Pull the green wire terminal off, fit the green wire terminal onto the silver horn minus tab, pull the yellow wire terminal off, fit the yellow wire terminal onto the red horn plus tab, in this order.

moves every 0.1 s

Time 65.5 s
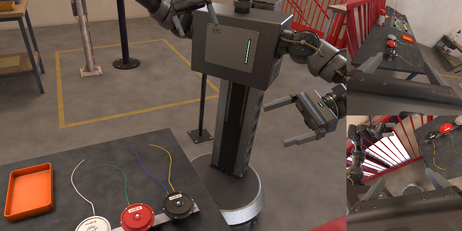C534 R522568476536571439407524473110e439530537 L563601388406531490483479596110e675614417

hold
B502500506
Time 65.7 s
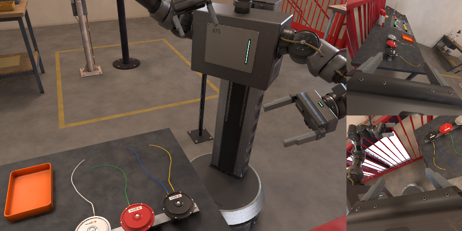C534 R522568476536571439407524473110e439530537 L564601388406531490483479596110e675614417

B509500520
L501500499 B517501538
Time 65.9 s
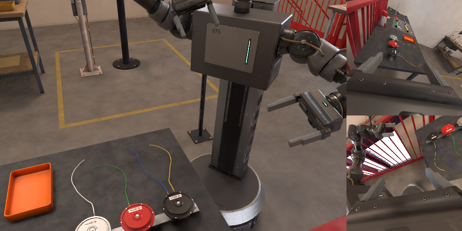C534 R523568473538570440408524469110e438530533 L568600387406531486479479596110e677614418

B523501553
R501501495 B525501559
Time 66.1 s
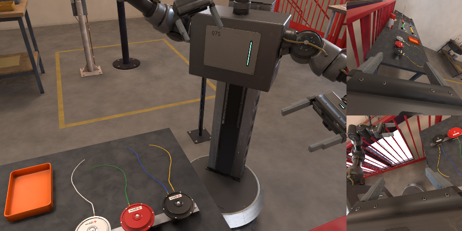C534 R526568464543571444411524462110e437530518 L578601381407531479471479594110e684614422

L501501499 B525501557
L501499502 B521501550
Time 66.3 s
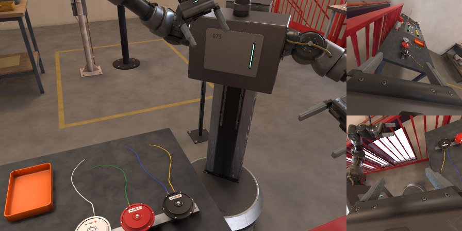C534 R530568455548571448414524454110e436530502 L589601377409531471464479591110e691614428

B514501533
L499499502 B506500514
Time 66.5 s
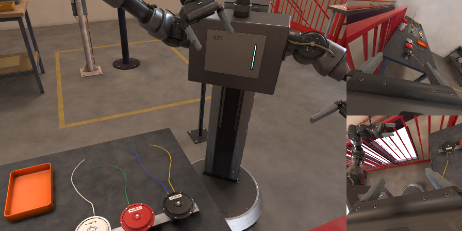C534 R533568451550571450416524451110e437530491 L594601376411531468460479589110e695614432

R498499503
L497499502
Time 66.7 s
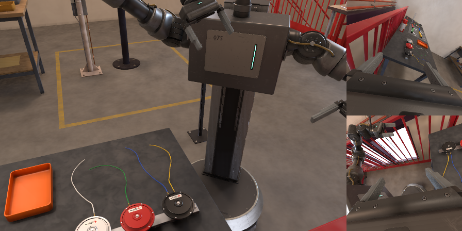C534 R532568452550571450416524451110e437530490 L594601377411531467460479589110e695614432

hold
hold
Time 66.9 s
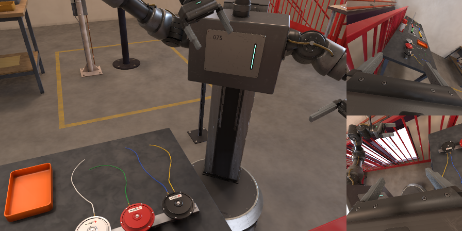C534 R532568452550571450416524451110e437530491 L593601377411531468460479589110e695614431

R501501499 L501500499
hold
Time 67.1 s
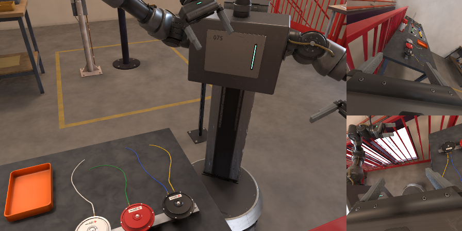C534 R532568452550571450416524451110e437530491 L593601376411531468460479589110e695614431

hold
hold
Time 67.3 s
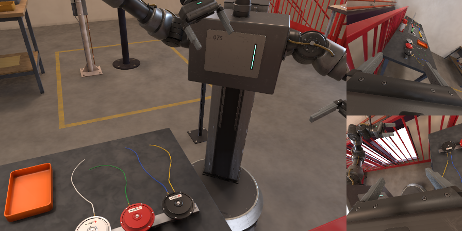C534 R532568452550571450416524451110e437530491 L593601377411531468460479589110e695614431

hold
hold
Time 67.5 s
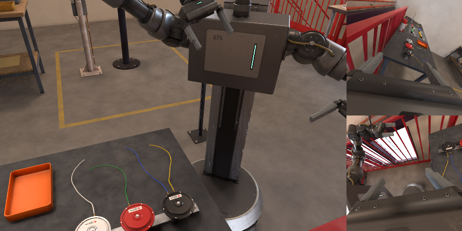C534 R532568452550571450416524451110e437530491 L593601377411531468460479589110e695614431

R497503497500500500460
R493507494499501500460
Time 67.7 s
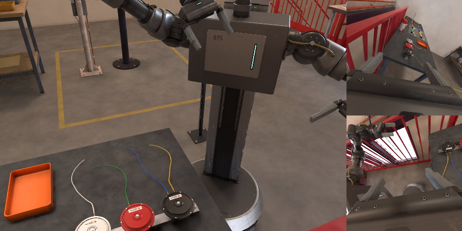C534 R532569451550571450416524451106e437531490 L594601377411531468460479589110e695614431

R487514488498501501460
R481520483497501501460
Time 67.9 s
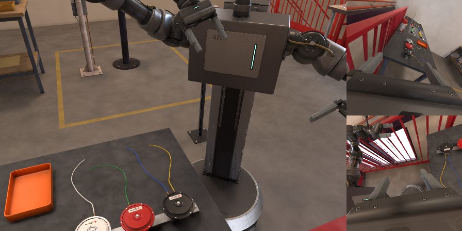C534 R529572449549570448416522451077e435533490 L593601377411531468460479589110e695614431

R474527476497502501460
R469533471496503501460
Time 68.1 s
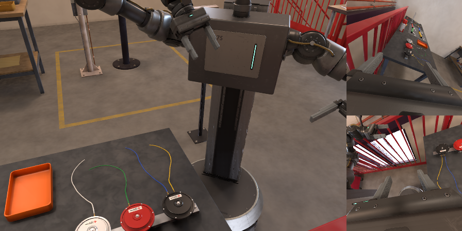C534 R524577444548569446415521452062e432538489 L593601377411531468460479589110e695614431

R466536468496503502460
R465537468496503502460
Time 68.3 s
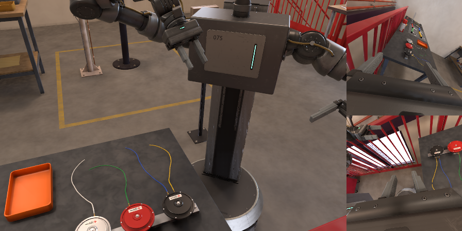C534 R517584437546568443414519453033e427546488 L593601377411531468460479589110e695614431

R466536468496503502471
R466537468495503502500
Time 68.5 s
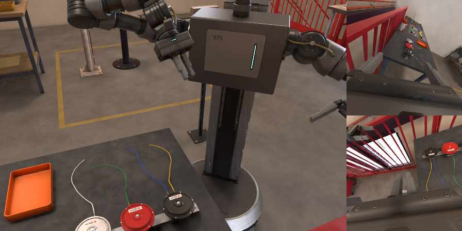C534 R511591431544567441413516454011e424554488 L593601377411531468460479589110e695614431

R465537467495503502500e482542507
R465536467495503502500
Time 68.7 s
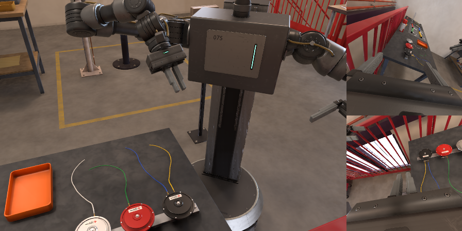C534 R504599425542566438412514455011e420563488 L593601377411531468460479589110e695614431

R465536468495504502500
R466536468495503501500
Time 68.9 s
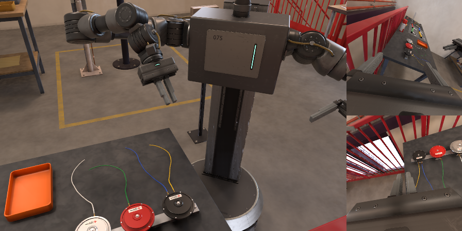C534 R497606418540565435411511457011e417571490 L593601377411531468460479589110e695614431

R466536467495503501500
R465536467495503501500
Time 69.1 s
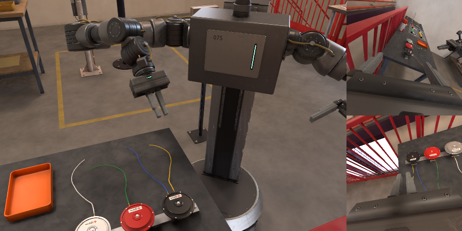C534 R491613412538563433410509458011e415579492 L593601377411531468460479589110e695614431

R465536468495504502500
R465536468495504502500
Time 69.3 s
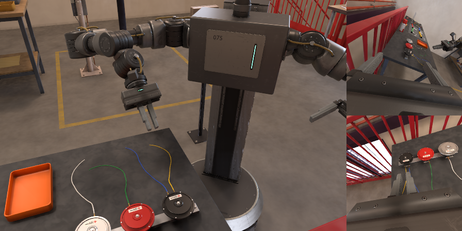C534 R484620406536562430409507460011e414586494 L593601377411531468460479589110e695614431

R465536467495503502500e498528508
R465536467495503501500e500526506
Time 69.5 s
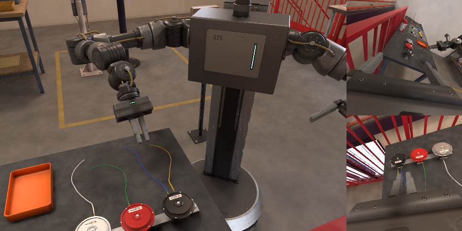C534 R477628399534560428408505461011e413592496 L593601377411531468460479589110e695614431

R466535466494503501500
R468536466494504502500
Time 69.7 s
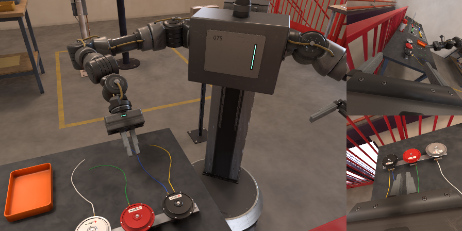C534 R470635393532558425407503463011e414597497 L593601377411531468460479589110e695614431

R474536465495503502500
R482537464496502501500
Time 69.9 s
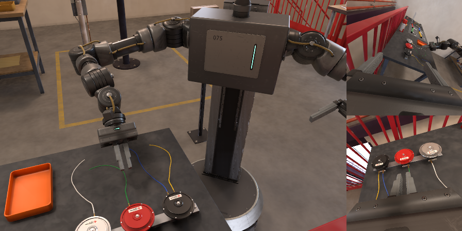C534 R465642387530557423407500464011e415602496 L593601377411531468460479589110e695614431

R492534467
R500528472
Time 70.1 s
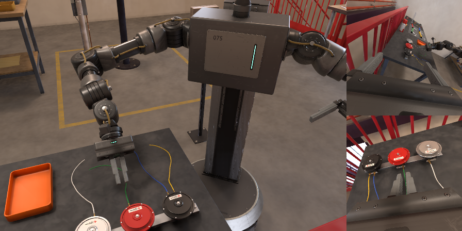C534 R464649380529556422407500465011e417607492 L593601376411531468460479589110e695614431

R504518480
R505511486
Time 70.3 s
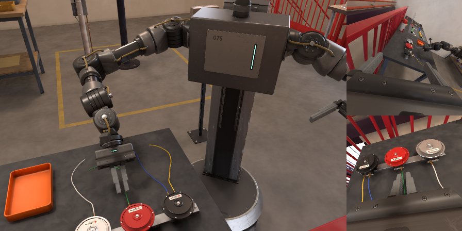C534 R465653377529555422406500465011e420609489 L593601376411531468460479589110e695614431

hold
hold
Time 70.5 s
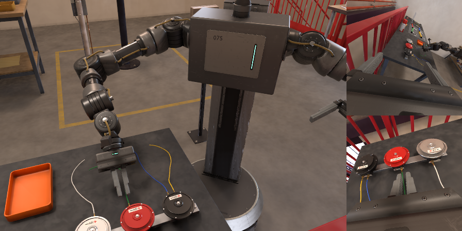C534 R465654376529555422406500465011e421610488 L593601377411531468460479589110e695614431

hold
R500499500
hold
R501501498
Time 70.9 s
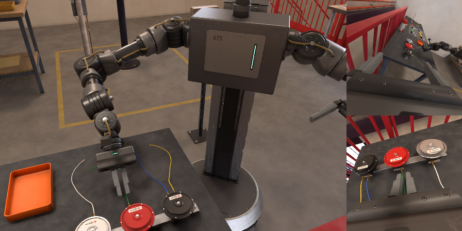C534 R465654376529555422406500465011e421610488 L593601377411531468460479589110e695614431

R504505495
R507509492
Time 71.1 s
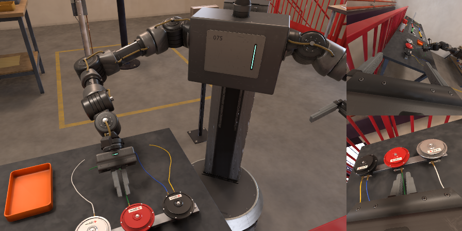C534 R466654375529555422406500465011e421611487 L593601377411531468460479589110e695614431

R509512490
R509511489
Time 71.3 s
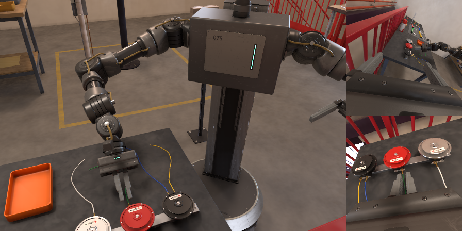C534 R468656373529555422406500465011e423612485 L593601377411531468460479589110e695614431

R506507490
R504502493
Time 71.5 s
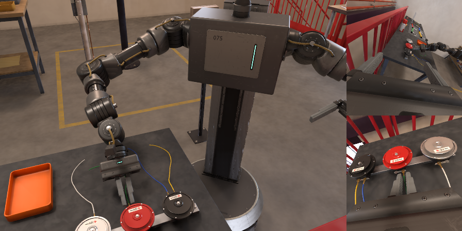C534 R469658371529555422406500465011e424613483 L593601376411531468460479589110e695614431

hold
R501500499
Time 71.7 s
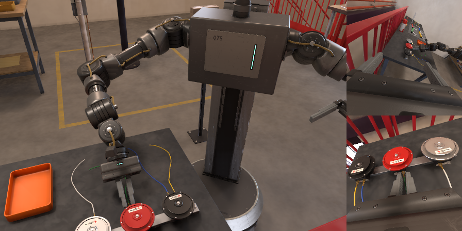C534 R469658370529555422406500465011e425613482 L593601377411531468460479589110e695614431

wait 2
R500500500500500500489
hold
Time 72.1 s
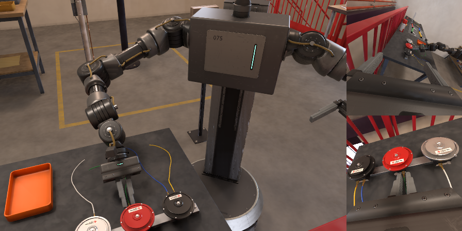C534 R469658370529555422406500465011e425613482 L593601377411531468460479589110e695614431

hold
hold
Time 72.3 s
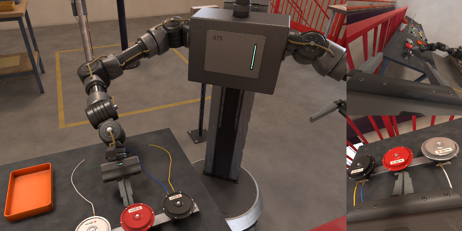C534 R469658370529555422406500465002e425613482 L593601377411531468460479589110e695614431

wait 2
R499499502
R499499504
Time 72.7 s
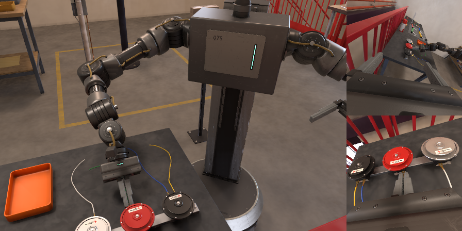C534 R469658370529555422406500465002e425613482 L593601376411531468460479589110e695614431

R498499506
R498499507
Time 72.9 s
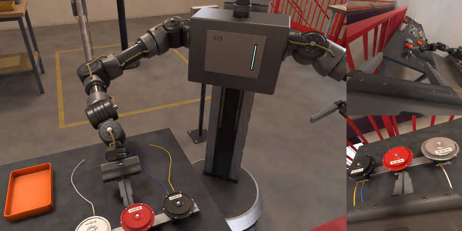C534 R469658370529555422406500465002e425613482 L593601376411531468460479589110e695614431

R498499507
R497499508
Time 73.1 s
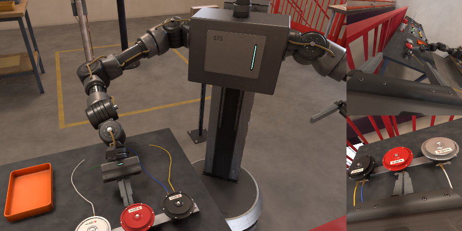C534 R470658370529555422406500465002e425614482 L594601376411531468460479589110e695614431

R496499509
R496499510 L499498502
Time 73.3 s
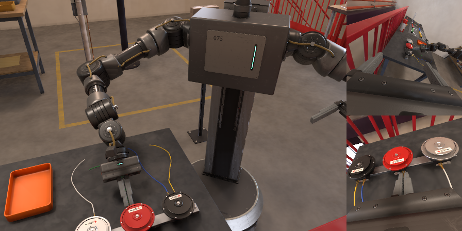C534 R469658370529555422406500465002e424614483 L594601376411531468460479589110e695614431

R496499511
R496499511
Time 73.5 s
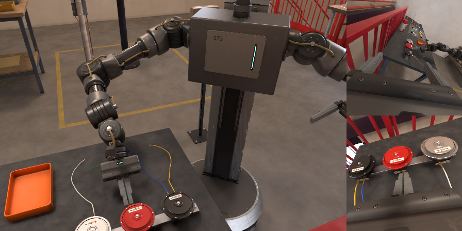C534 R469658372529555422406500465002e424614484 L593601376411531468460479589110e695614431

R495499512
R498499507 L500500502
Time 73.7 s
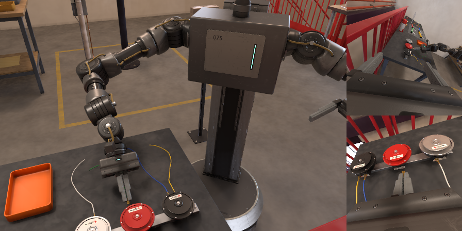C534 R467658375529555422406500465002e423613486 L593600377411531468460479589110e694614431

R500501503 L501501500
R501501500 L502501499
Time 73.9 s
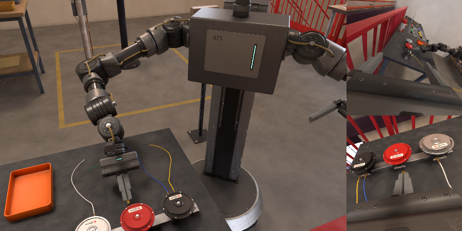C534 R468658375529555422406500465002e422613486 L593601377411531468460479589110e695614431

hold
hold
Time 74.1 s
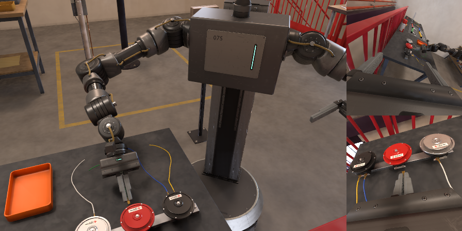C534 R468658375529555422406500465002e422613486 L594601377411531468460479589110e695614431

hold
R499495501 L499500500
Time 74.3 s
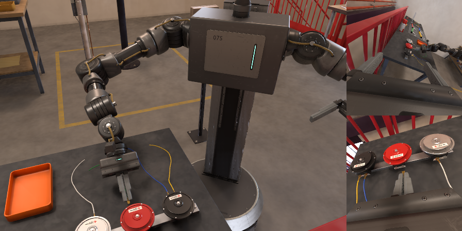C534 R468658375529555422406500465002e422613486 L593601377411531468460479589110e695614431

R496489500
R487484498
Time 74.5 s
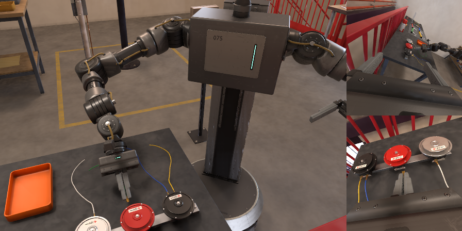C534 R467656375529555422406500465002e422612486 L593601376411531468460479589110e695614431

R476485494
R462490488
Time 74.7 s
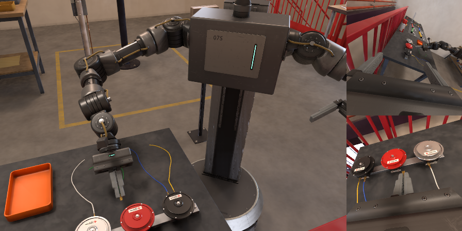C534 R462653373529555422406500465002e421610487 L593601377411531468460479589110e695614431

R453495482
R450500480
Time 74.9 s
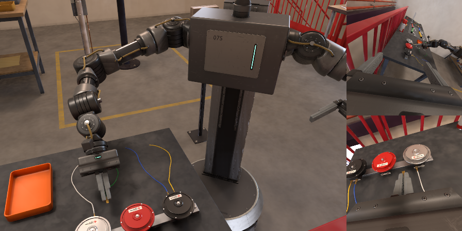C534 R452652369530555422407500465002e421608486 L593601377411531468460479589110e695614431

R454503481
R468512486
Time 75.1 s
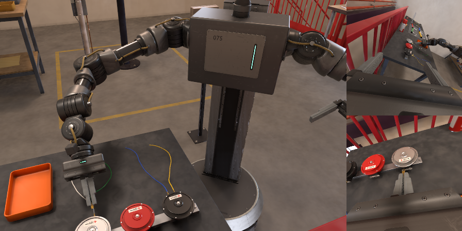C534 R443653366530555422407500464002e422607483 L593601377411531468460479589110e695614431

R484518491
R497516493
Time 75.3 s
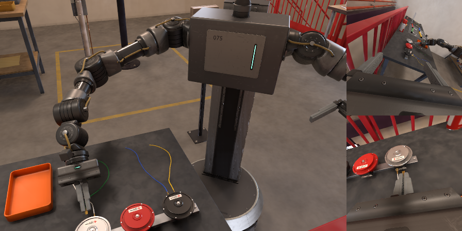C534 R441657364529555422406500465002e424608481 L593601377411531468460479589110e695614431

R501508493
R502502495
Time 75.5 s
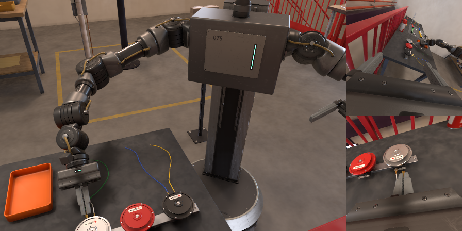C534 R441658363529555422406500465002e425609479 L593601377411531468460479589110e695614431

hold
R500500499
hold
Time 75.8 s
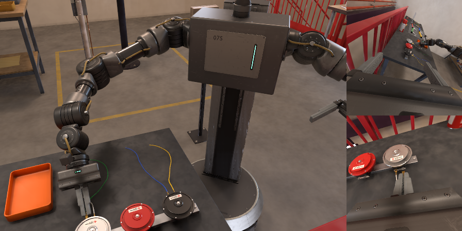C534 R441658363529555422406500465002e426609479 L593601377411531468460479589110e695614431

hold
hold
R501499500
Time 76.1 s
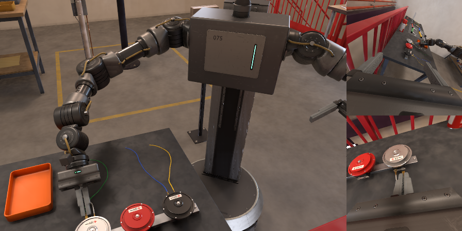C534 R441659362529555422406500465002e426609479 L593601377411531468460479589110e695614431

hold
R501500498
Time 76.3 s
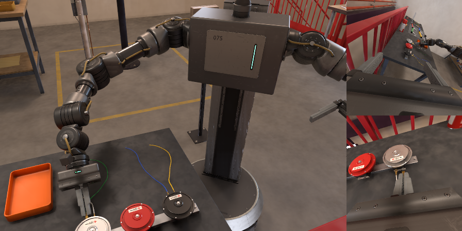C534 R442658362529555422406500465002e426609479 L593601377411531468460479589110e695614431

R501500497
R502500495
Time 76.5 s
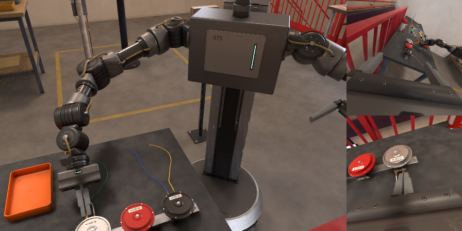C534 R442658362529555422406500465002e426609478 L593601377411531468460479589110e695614431

R502500494
R503500492
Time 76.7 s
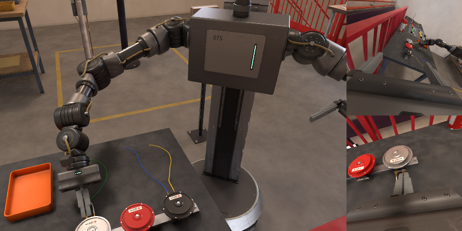C534 R442658361529555422406500465002e427609477 L593601377411531468460479589110e695614431

R504500490
R504501488
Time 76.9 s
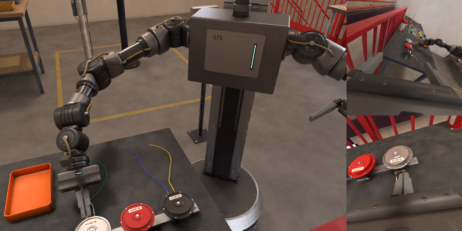C534 R442658361529556422406500465002e428609476 L593600377411531468460479589110e695614431

R505501487
R506501486
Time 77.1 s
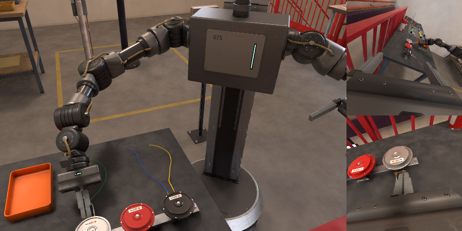C534 R442658360529556422406500465002e428609475 L593600377411531468460479589110e695614431

R505501487 L501502497
R503500493
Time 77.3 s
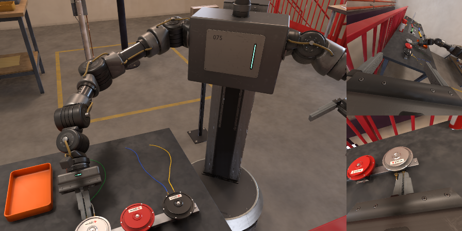C534 R443658360529556422406500465002e429608475 L593600377411531468460479589110e695614431

R502500497
R501500500
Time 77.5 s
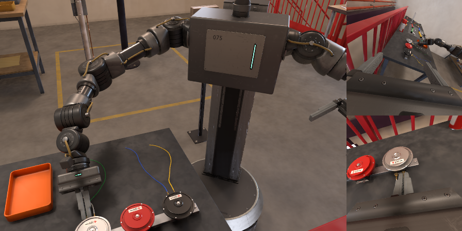C534 R443658360529556422406500465002e428609475 L593600377411531468460479589110e695614431

R500500502
R500500502 L500500500
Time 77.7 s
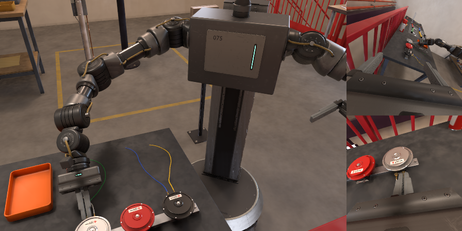C534 R443658360529555422406500465002e428609476 L594601377411531467460479589110e695614432

R500500502
R500500502 L499499500
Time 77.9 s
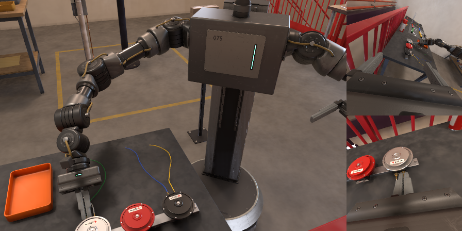C534 R443658360529555422406500465002e428609476 L594601377411531467460479589110e695614432

R499499502 L499499500
hold
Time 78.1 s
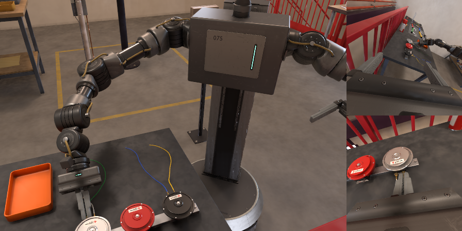C534 R443658360529555422406500465002e428609476 L593601376411531467460479589110e695614431

L499500501
R499500503500500500514
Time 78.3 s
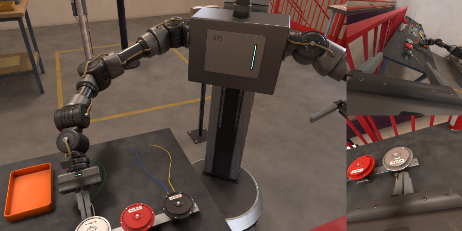C534 R443658360529555422406500465002e428609476 L593601376411531468460479589110e695614431

R499500503500500500509
L501499501
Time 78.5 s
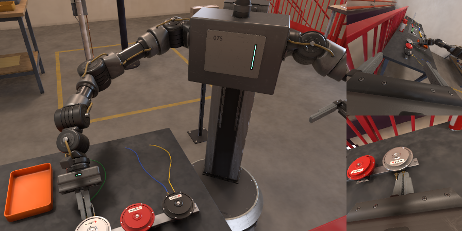C534 R443659360529555422406500465010e428609476 L593601376411531468460479589110e695614431

R499499503
R500499500
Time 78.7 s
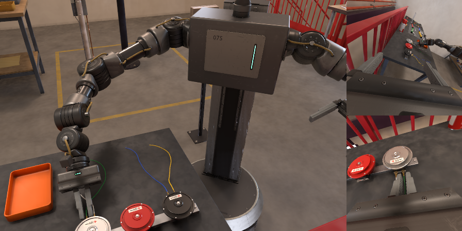C534 R442658361529555422406500465011e427609477 L593600377411531468460479589110e695614431

L501500500
R500498500
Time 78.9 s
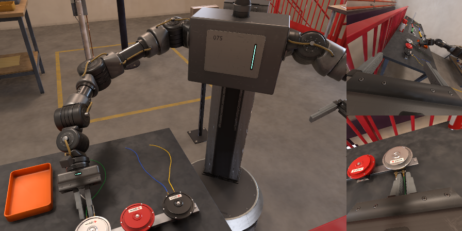C534 R442658360529555422406500465011e427609477 L593601376411531468460479589110e695614431

R499493503
R500486508
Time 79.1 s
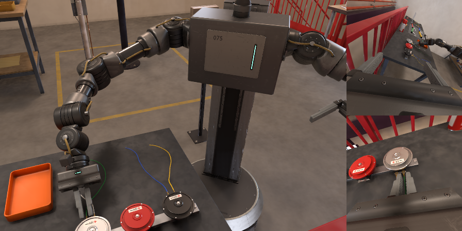C534 R442657361529555422406500465011e427608477 L593601376411531468460479589110e695614431

R504479514
R516480518
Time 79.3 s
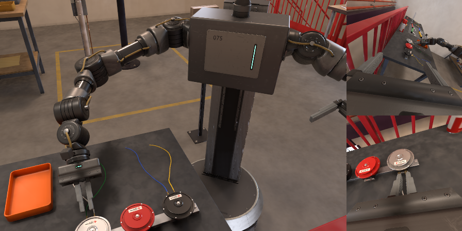C534 R443653364529555422406500465011e425607480 L593601377411531468460479589110e695614431

R533488521501500500500
R548497522
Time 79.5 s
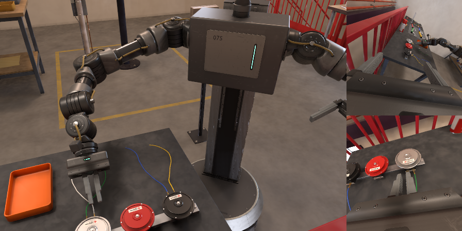C534 R450651368529556422406500465011e422607483 L593600377411531468460479589110e695614431

R555500522e496503508
R556500522501499500500e499504504
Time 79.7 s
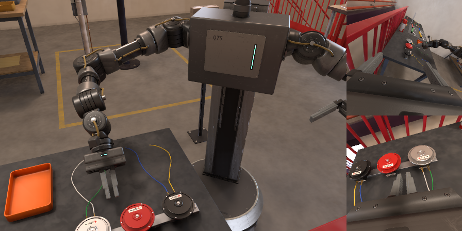C534 R461651372529556422406500465011e421608485 L593601377411531468460479589110e695614431

R556500522e501503500
R557501523e504506496
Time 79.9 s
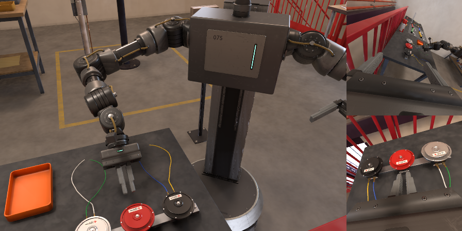C534 R472651377529556423406500465011e421608485 L593601377411531468460479589110e695614431

R555500523501500500500e507507492
R554500522e509507489
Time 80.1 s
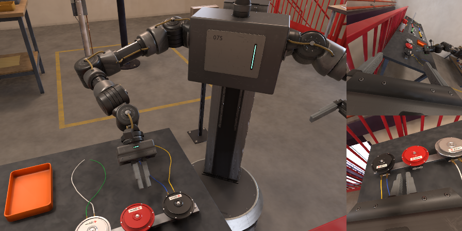C534 R483651381529557423406500465011e422610484 L593601377411531468460479589110e695614431

R552499521 L500500500
R545505515
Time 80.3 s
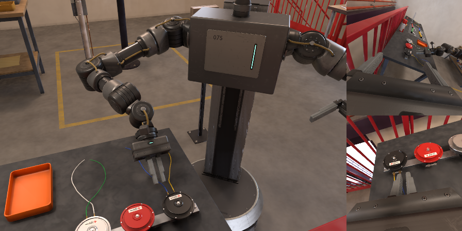C534 R493651385529557423406500465011e424611482 L593601377411531468460479589110e695614431

R532511506
R519517498
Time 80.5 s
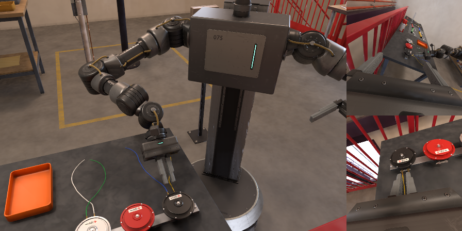C534 R499653386529557423406500465011e427613479 L593601377411531468460479589110e695614431

R510518493
R505515491
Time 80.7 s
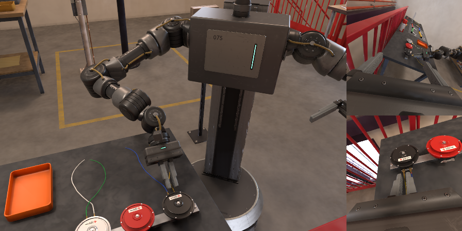C534 R500657384529557423406500465011e429616478 L593601377411531468460479589110e695614431

R503509492
R502503494
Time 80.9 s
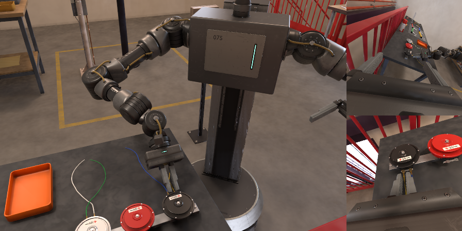C534 R501658383529557423406500465011e430617477 L593601377411531468460479589110e695614431

R502500497
R501500498
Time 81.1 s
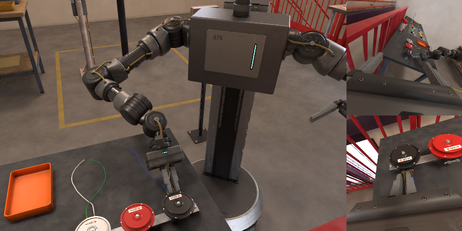C534 R501658382529557423406500465011e431617476 L593601377411531468460479589110e695614431

hold
hold
hold
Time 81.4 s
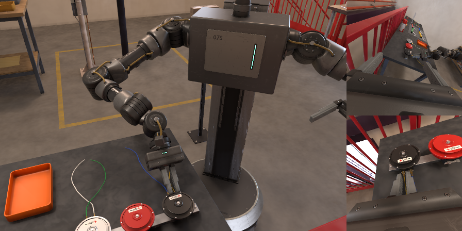C534 R501658382529557423406500465011e431617476 L593601377411531468460479589110e695614431

R500499500500500501489
hold
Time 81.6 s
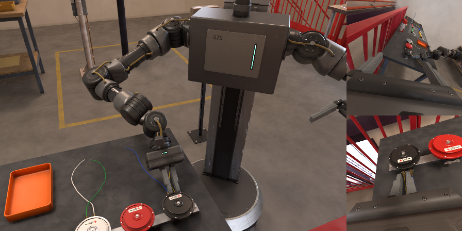C534 R501658382529557423406500465007e431617476 L593601377411531468460479589110e695614431

hold
hold
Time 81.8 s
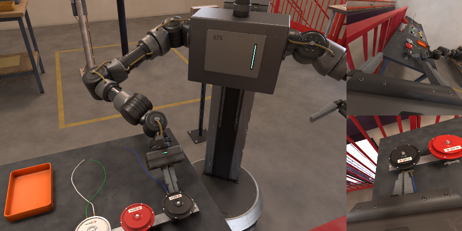C534 R501658382529557423406499465002e431617476 L593601377411531468460479589110e695614431

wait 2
R499500503
R498500505
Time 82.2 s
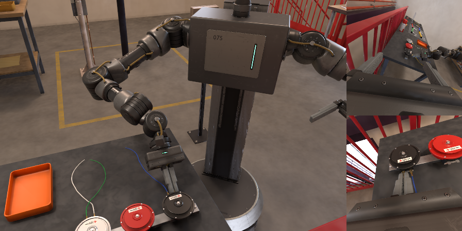C534 R501658382529557423406499465002e431617476 L593601376411531468460479589110e695614431

R498500506
R498500507
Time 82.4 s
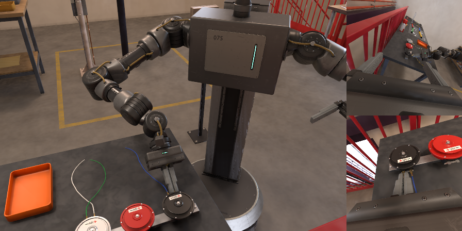C534 R501658382529557423406499465002e431617476 L594601376411531468460479589110e695614432

R497500508
R497500509
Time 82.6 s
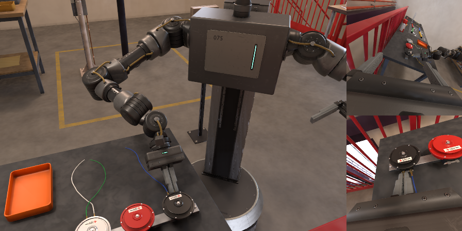C534 R501658382529557423406500465002e431617476 L594601376411531468460479589110e695614432

R496500510501500500500
R496500510
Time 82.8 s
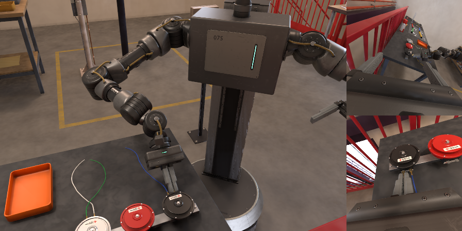C534 R501658383529557423406500465002e430617477 L594601376411531468460479589110e695614432

R496500510
R496500510
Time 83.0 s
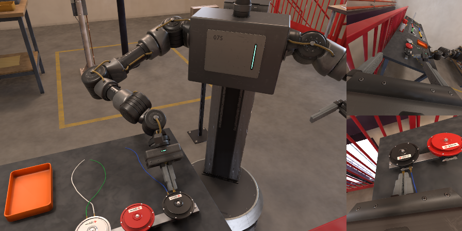C534 R500658385529557423406500465002e429617478 L593601377411531468460479589110e695614431

R497500507
R499500505
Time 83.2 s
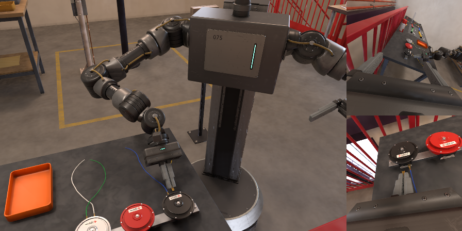C534 R499658386529557423406500465002e429617479 L593600377411531468460479589110e695614431

hold
hold
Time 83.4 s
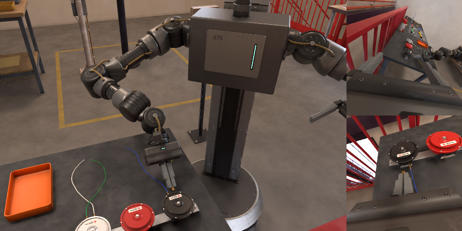C534 R499658387529557423406500465002e428617480 L593601376411531468460479589110e695614431

hold
hold
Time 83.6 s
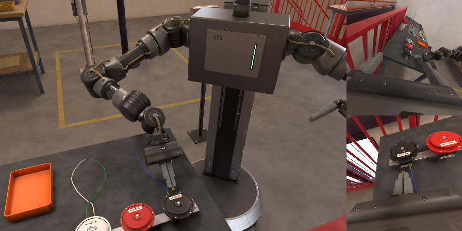C534 R499658387529557423406500465002e428617479 L593601377411531468460479589110e695614431

hold
R499495501
R496490501
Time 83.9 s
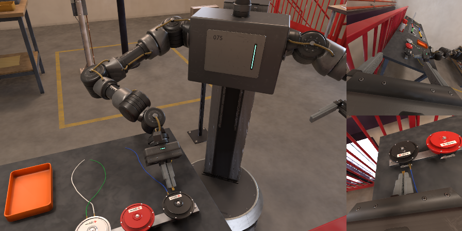C534 R499658387529557423406500465002e428617479 L593601376411531468460479589110e695614431

R487485498
R476485494
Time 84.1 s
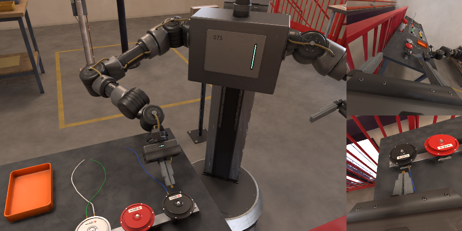C534 R498655387529557423406500465002e427615480 L593601377411531468460479589110e695614431

R462489487
R453495482
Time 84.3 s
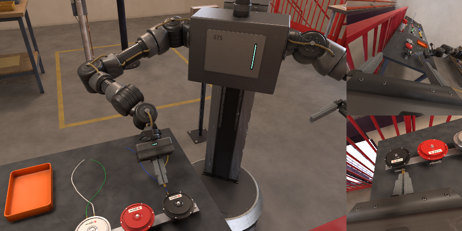C534 R491653384529557423406500465002e425612482 L593601377411531468460479589110e695614431

R450500481
R454503482
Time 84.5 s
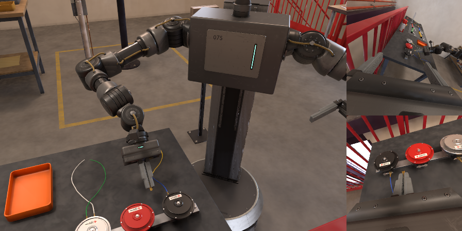C534 R481652380529558423406500465002e423611484 L593601377411531468460479589110e695614431

R468511486
R484518490
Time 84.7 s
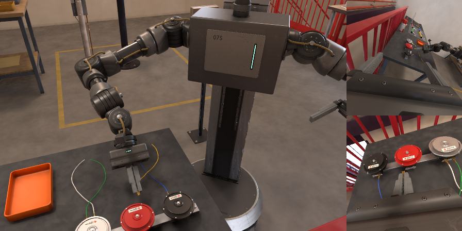C534 R474654377529557423406500465002e422611485 L593601377411531468460479589110e695614431

R496517493
R501508493
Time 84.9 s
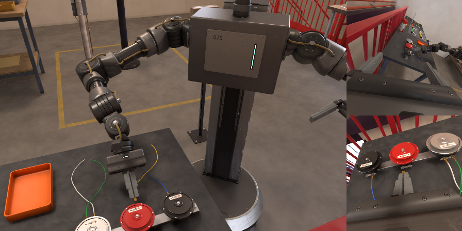C534 R472658376529557423406500465002e423613485 L593601377411531468460479589110e695614431

R502502495
R502500498
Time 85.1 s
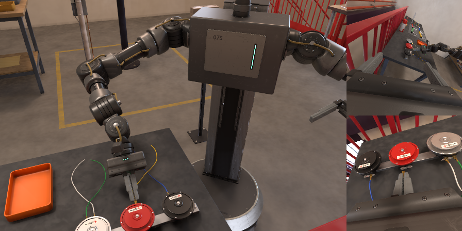C534 R473658375529557423406500465002e424613484 L593601377411531468460479589110e695614431

hold
hold
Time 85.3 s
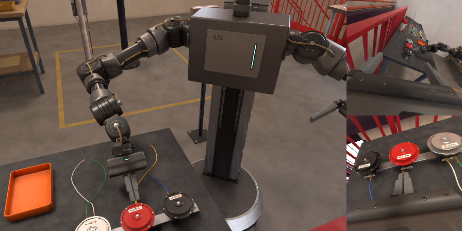C534 R473658375529557423406500465002e424613483 L593601377411531468460479589110e695614431

hold
R500500499
hold
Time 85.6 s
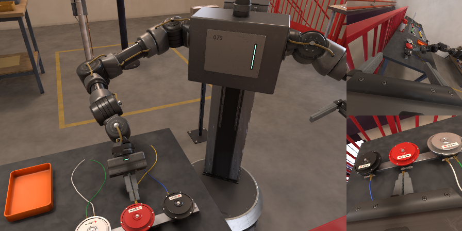C534 R473658374529557423406500465002e424613483 L593601377411531468460479589110e695614431

R501500498
R501500497
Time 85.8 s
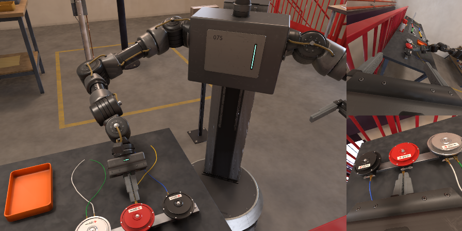C534 R473658374529557423406500465002e424613483 L593601377411531468460479589110e695614431

R502500495
R502500494
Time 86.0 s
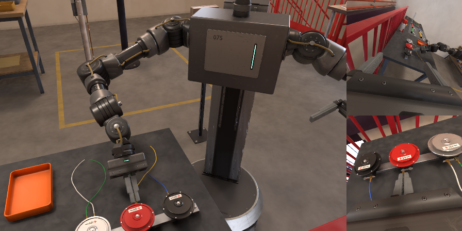C534 R474658373529557423406500465002e425613482 L593601377411531468460479589110e695614431

R503500492
R504501490
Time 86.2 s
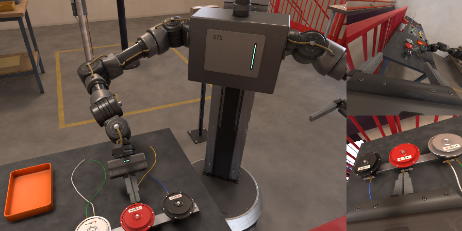C534 R474658373529558424406500465002e425613482 L593600377411531468460479589110e695614431

R504501488
R504501487
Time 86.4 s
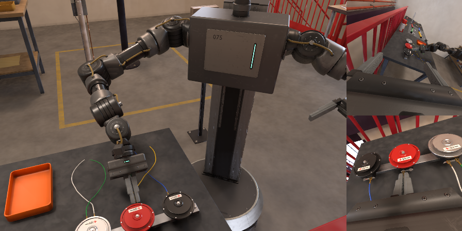C534 R474658372529558424406500465002e426613481 L593600377411531468460479589110e695614431

R505501486 L501502497
R505501487
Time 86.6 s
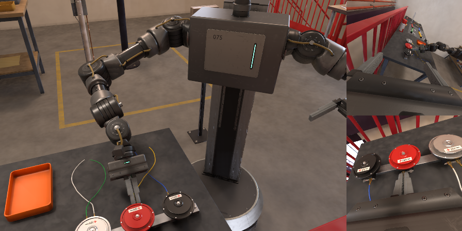C534 R474658372529558424406500465002e426613480 L593600377411531468460479589110e695614431

R503500493
R501500497
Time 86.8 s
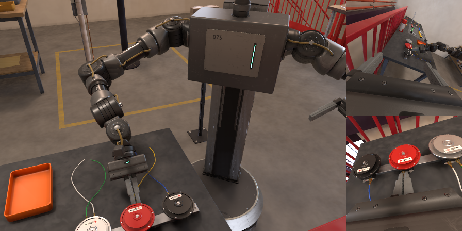C534 R474658372529558424406500465002e427613480 L593600377411531468460479589110e695614431

R500500500 L501502497
R500500502
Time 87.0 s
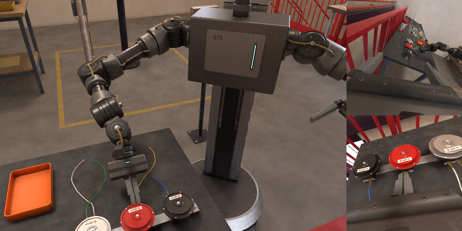C534 R474658372529558423406500465002e426613481 L594601376411531467460479589110e695614432

R500500502
R500500502
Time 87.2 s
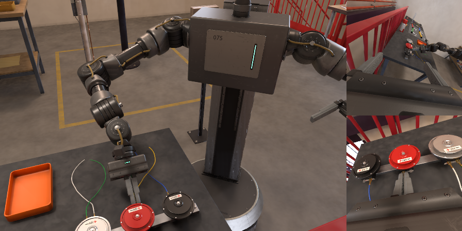C534 R474658372529557423406500465002e426613481 L594601376411531467460479589110e695614432

R499500502 L499500500
L498500500
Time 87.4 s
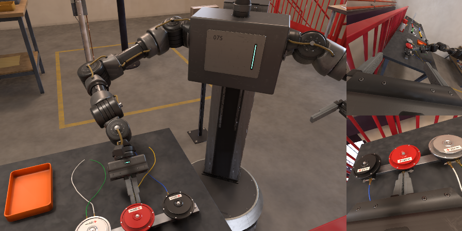C534 R474658372529557423406500465002e426613481 L594601376411531467460479589110e695614432

hold
hold
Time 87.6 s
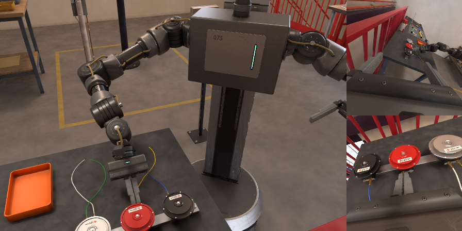C534 R474658372529557423406500465002e426613481 L593601376411531468460479589110e695614431

R499500503500500500528 L500499501
hold
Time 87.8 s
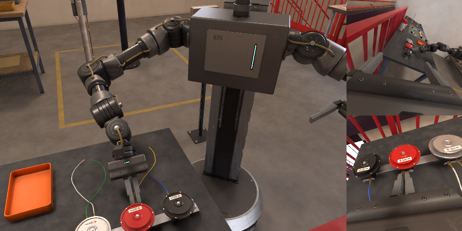C534 R474659372529557423406500465013e426613481 L593601376411531468460479589110e695614431

L501499501
R501499500
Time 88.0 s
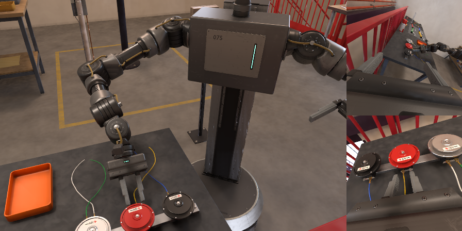C534 R474658373529557423406500465030e425613482 L593601377411531468460479589110e695614431

hold
R501500499
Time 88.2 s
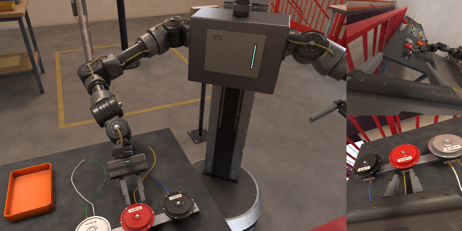C534 R474658372529557423406500465030e425613482 L593601376411531468460479589110e695614431

R499498501
R498493503
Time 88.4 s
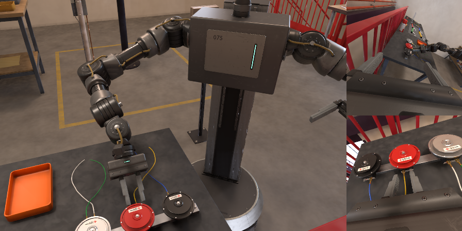C534 R474658372529557423406500465030e425613482 L593601376411531468460479589110e695614431

R496485509
R494477515e488484511
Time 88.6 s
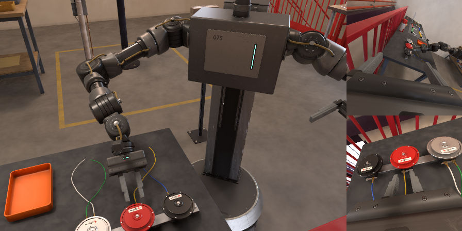C534 R473655374529557423406500465030e424612483 L593601376411531468460479589110e695614431

R491469524e482478519
R488464533
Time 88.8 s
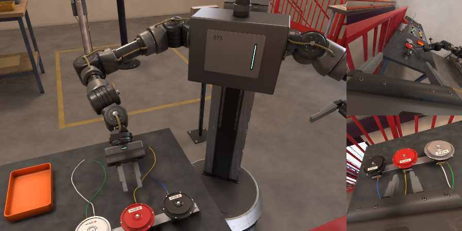C534 R471648379529557423406500465030e421608486 L593601376411531468460479589110e695614431

R486466537
R487469535
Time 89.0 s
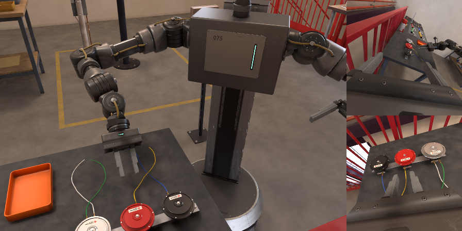C534 R469642387528557423406500465030e417604492 L593601377411531468460479589110e695614431

R490476527
R493484518
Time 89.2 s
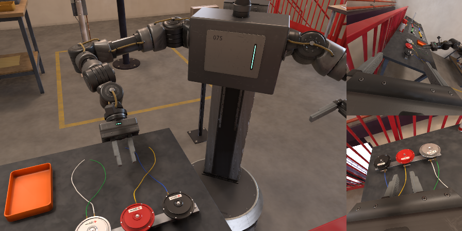C534 R467637392528557423406499465030e414601497 L593601377411531468460479589110e695614431

R496491510
hold
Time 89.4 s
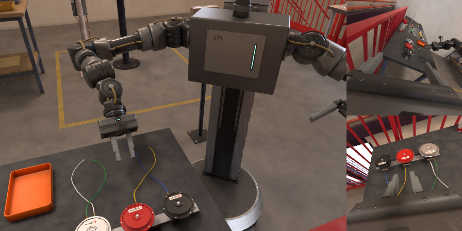C534 R466636393529557423406500465030e413599499 L593601377411531468460479589110e695614431

hold
hold
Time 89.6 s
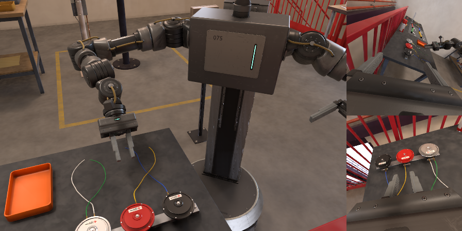C534 R466636393529557423406500465030e413599499 L593601377411531468460479589110e695614431

hold
hold
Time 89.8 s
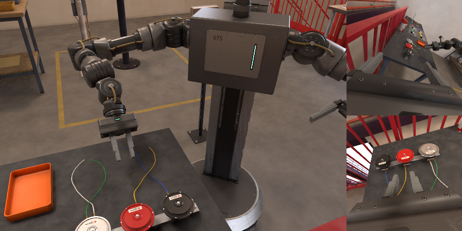C534 R466636393529557423406500465030e413599499 L593601377411531468460479589110e695614431

hold
hold
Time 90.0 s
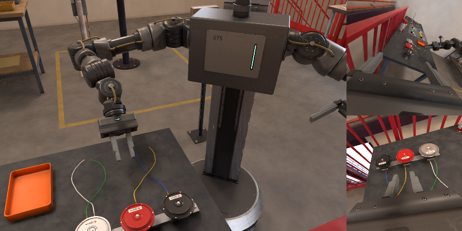C534 R466636393529557423406500465030e413599499 L593601377411531468460479589110e695614431

hold
hold
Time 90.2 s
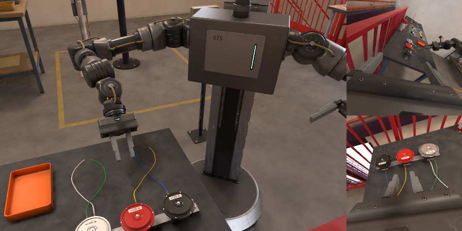C534 R466636393529557423406500465030e413599499 L593601377411531468460479589110e695614431

done
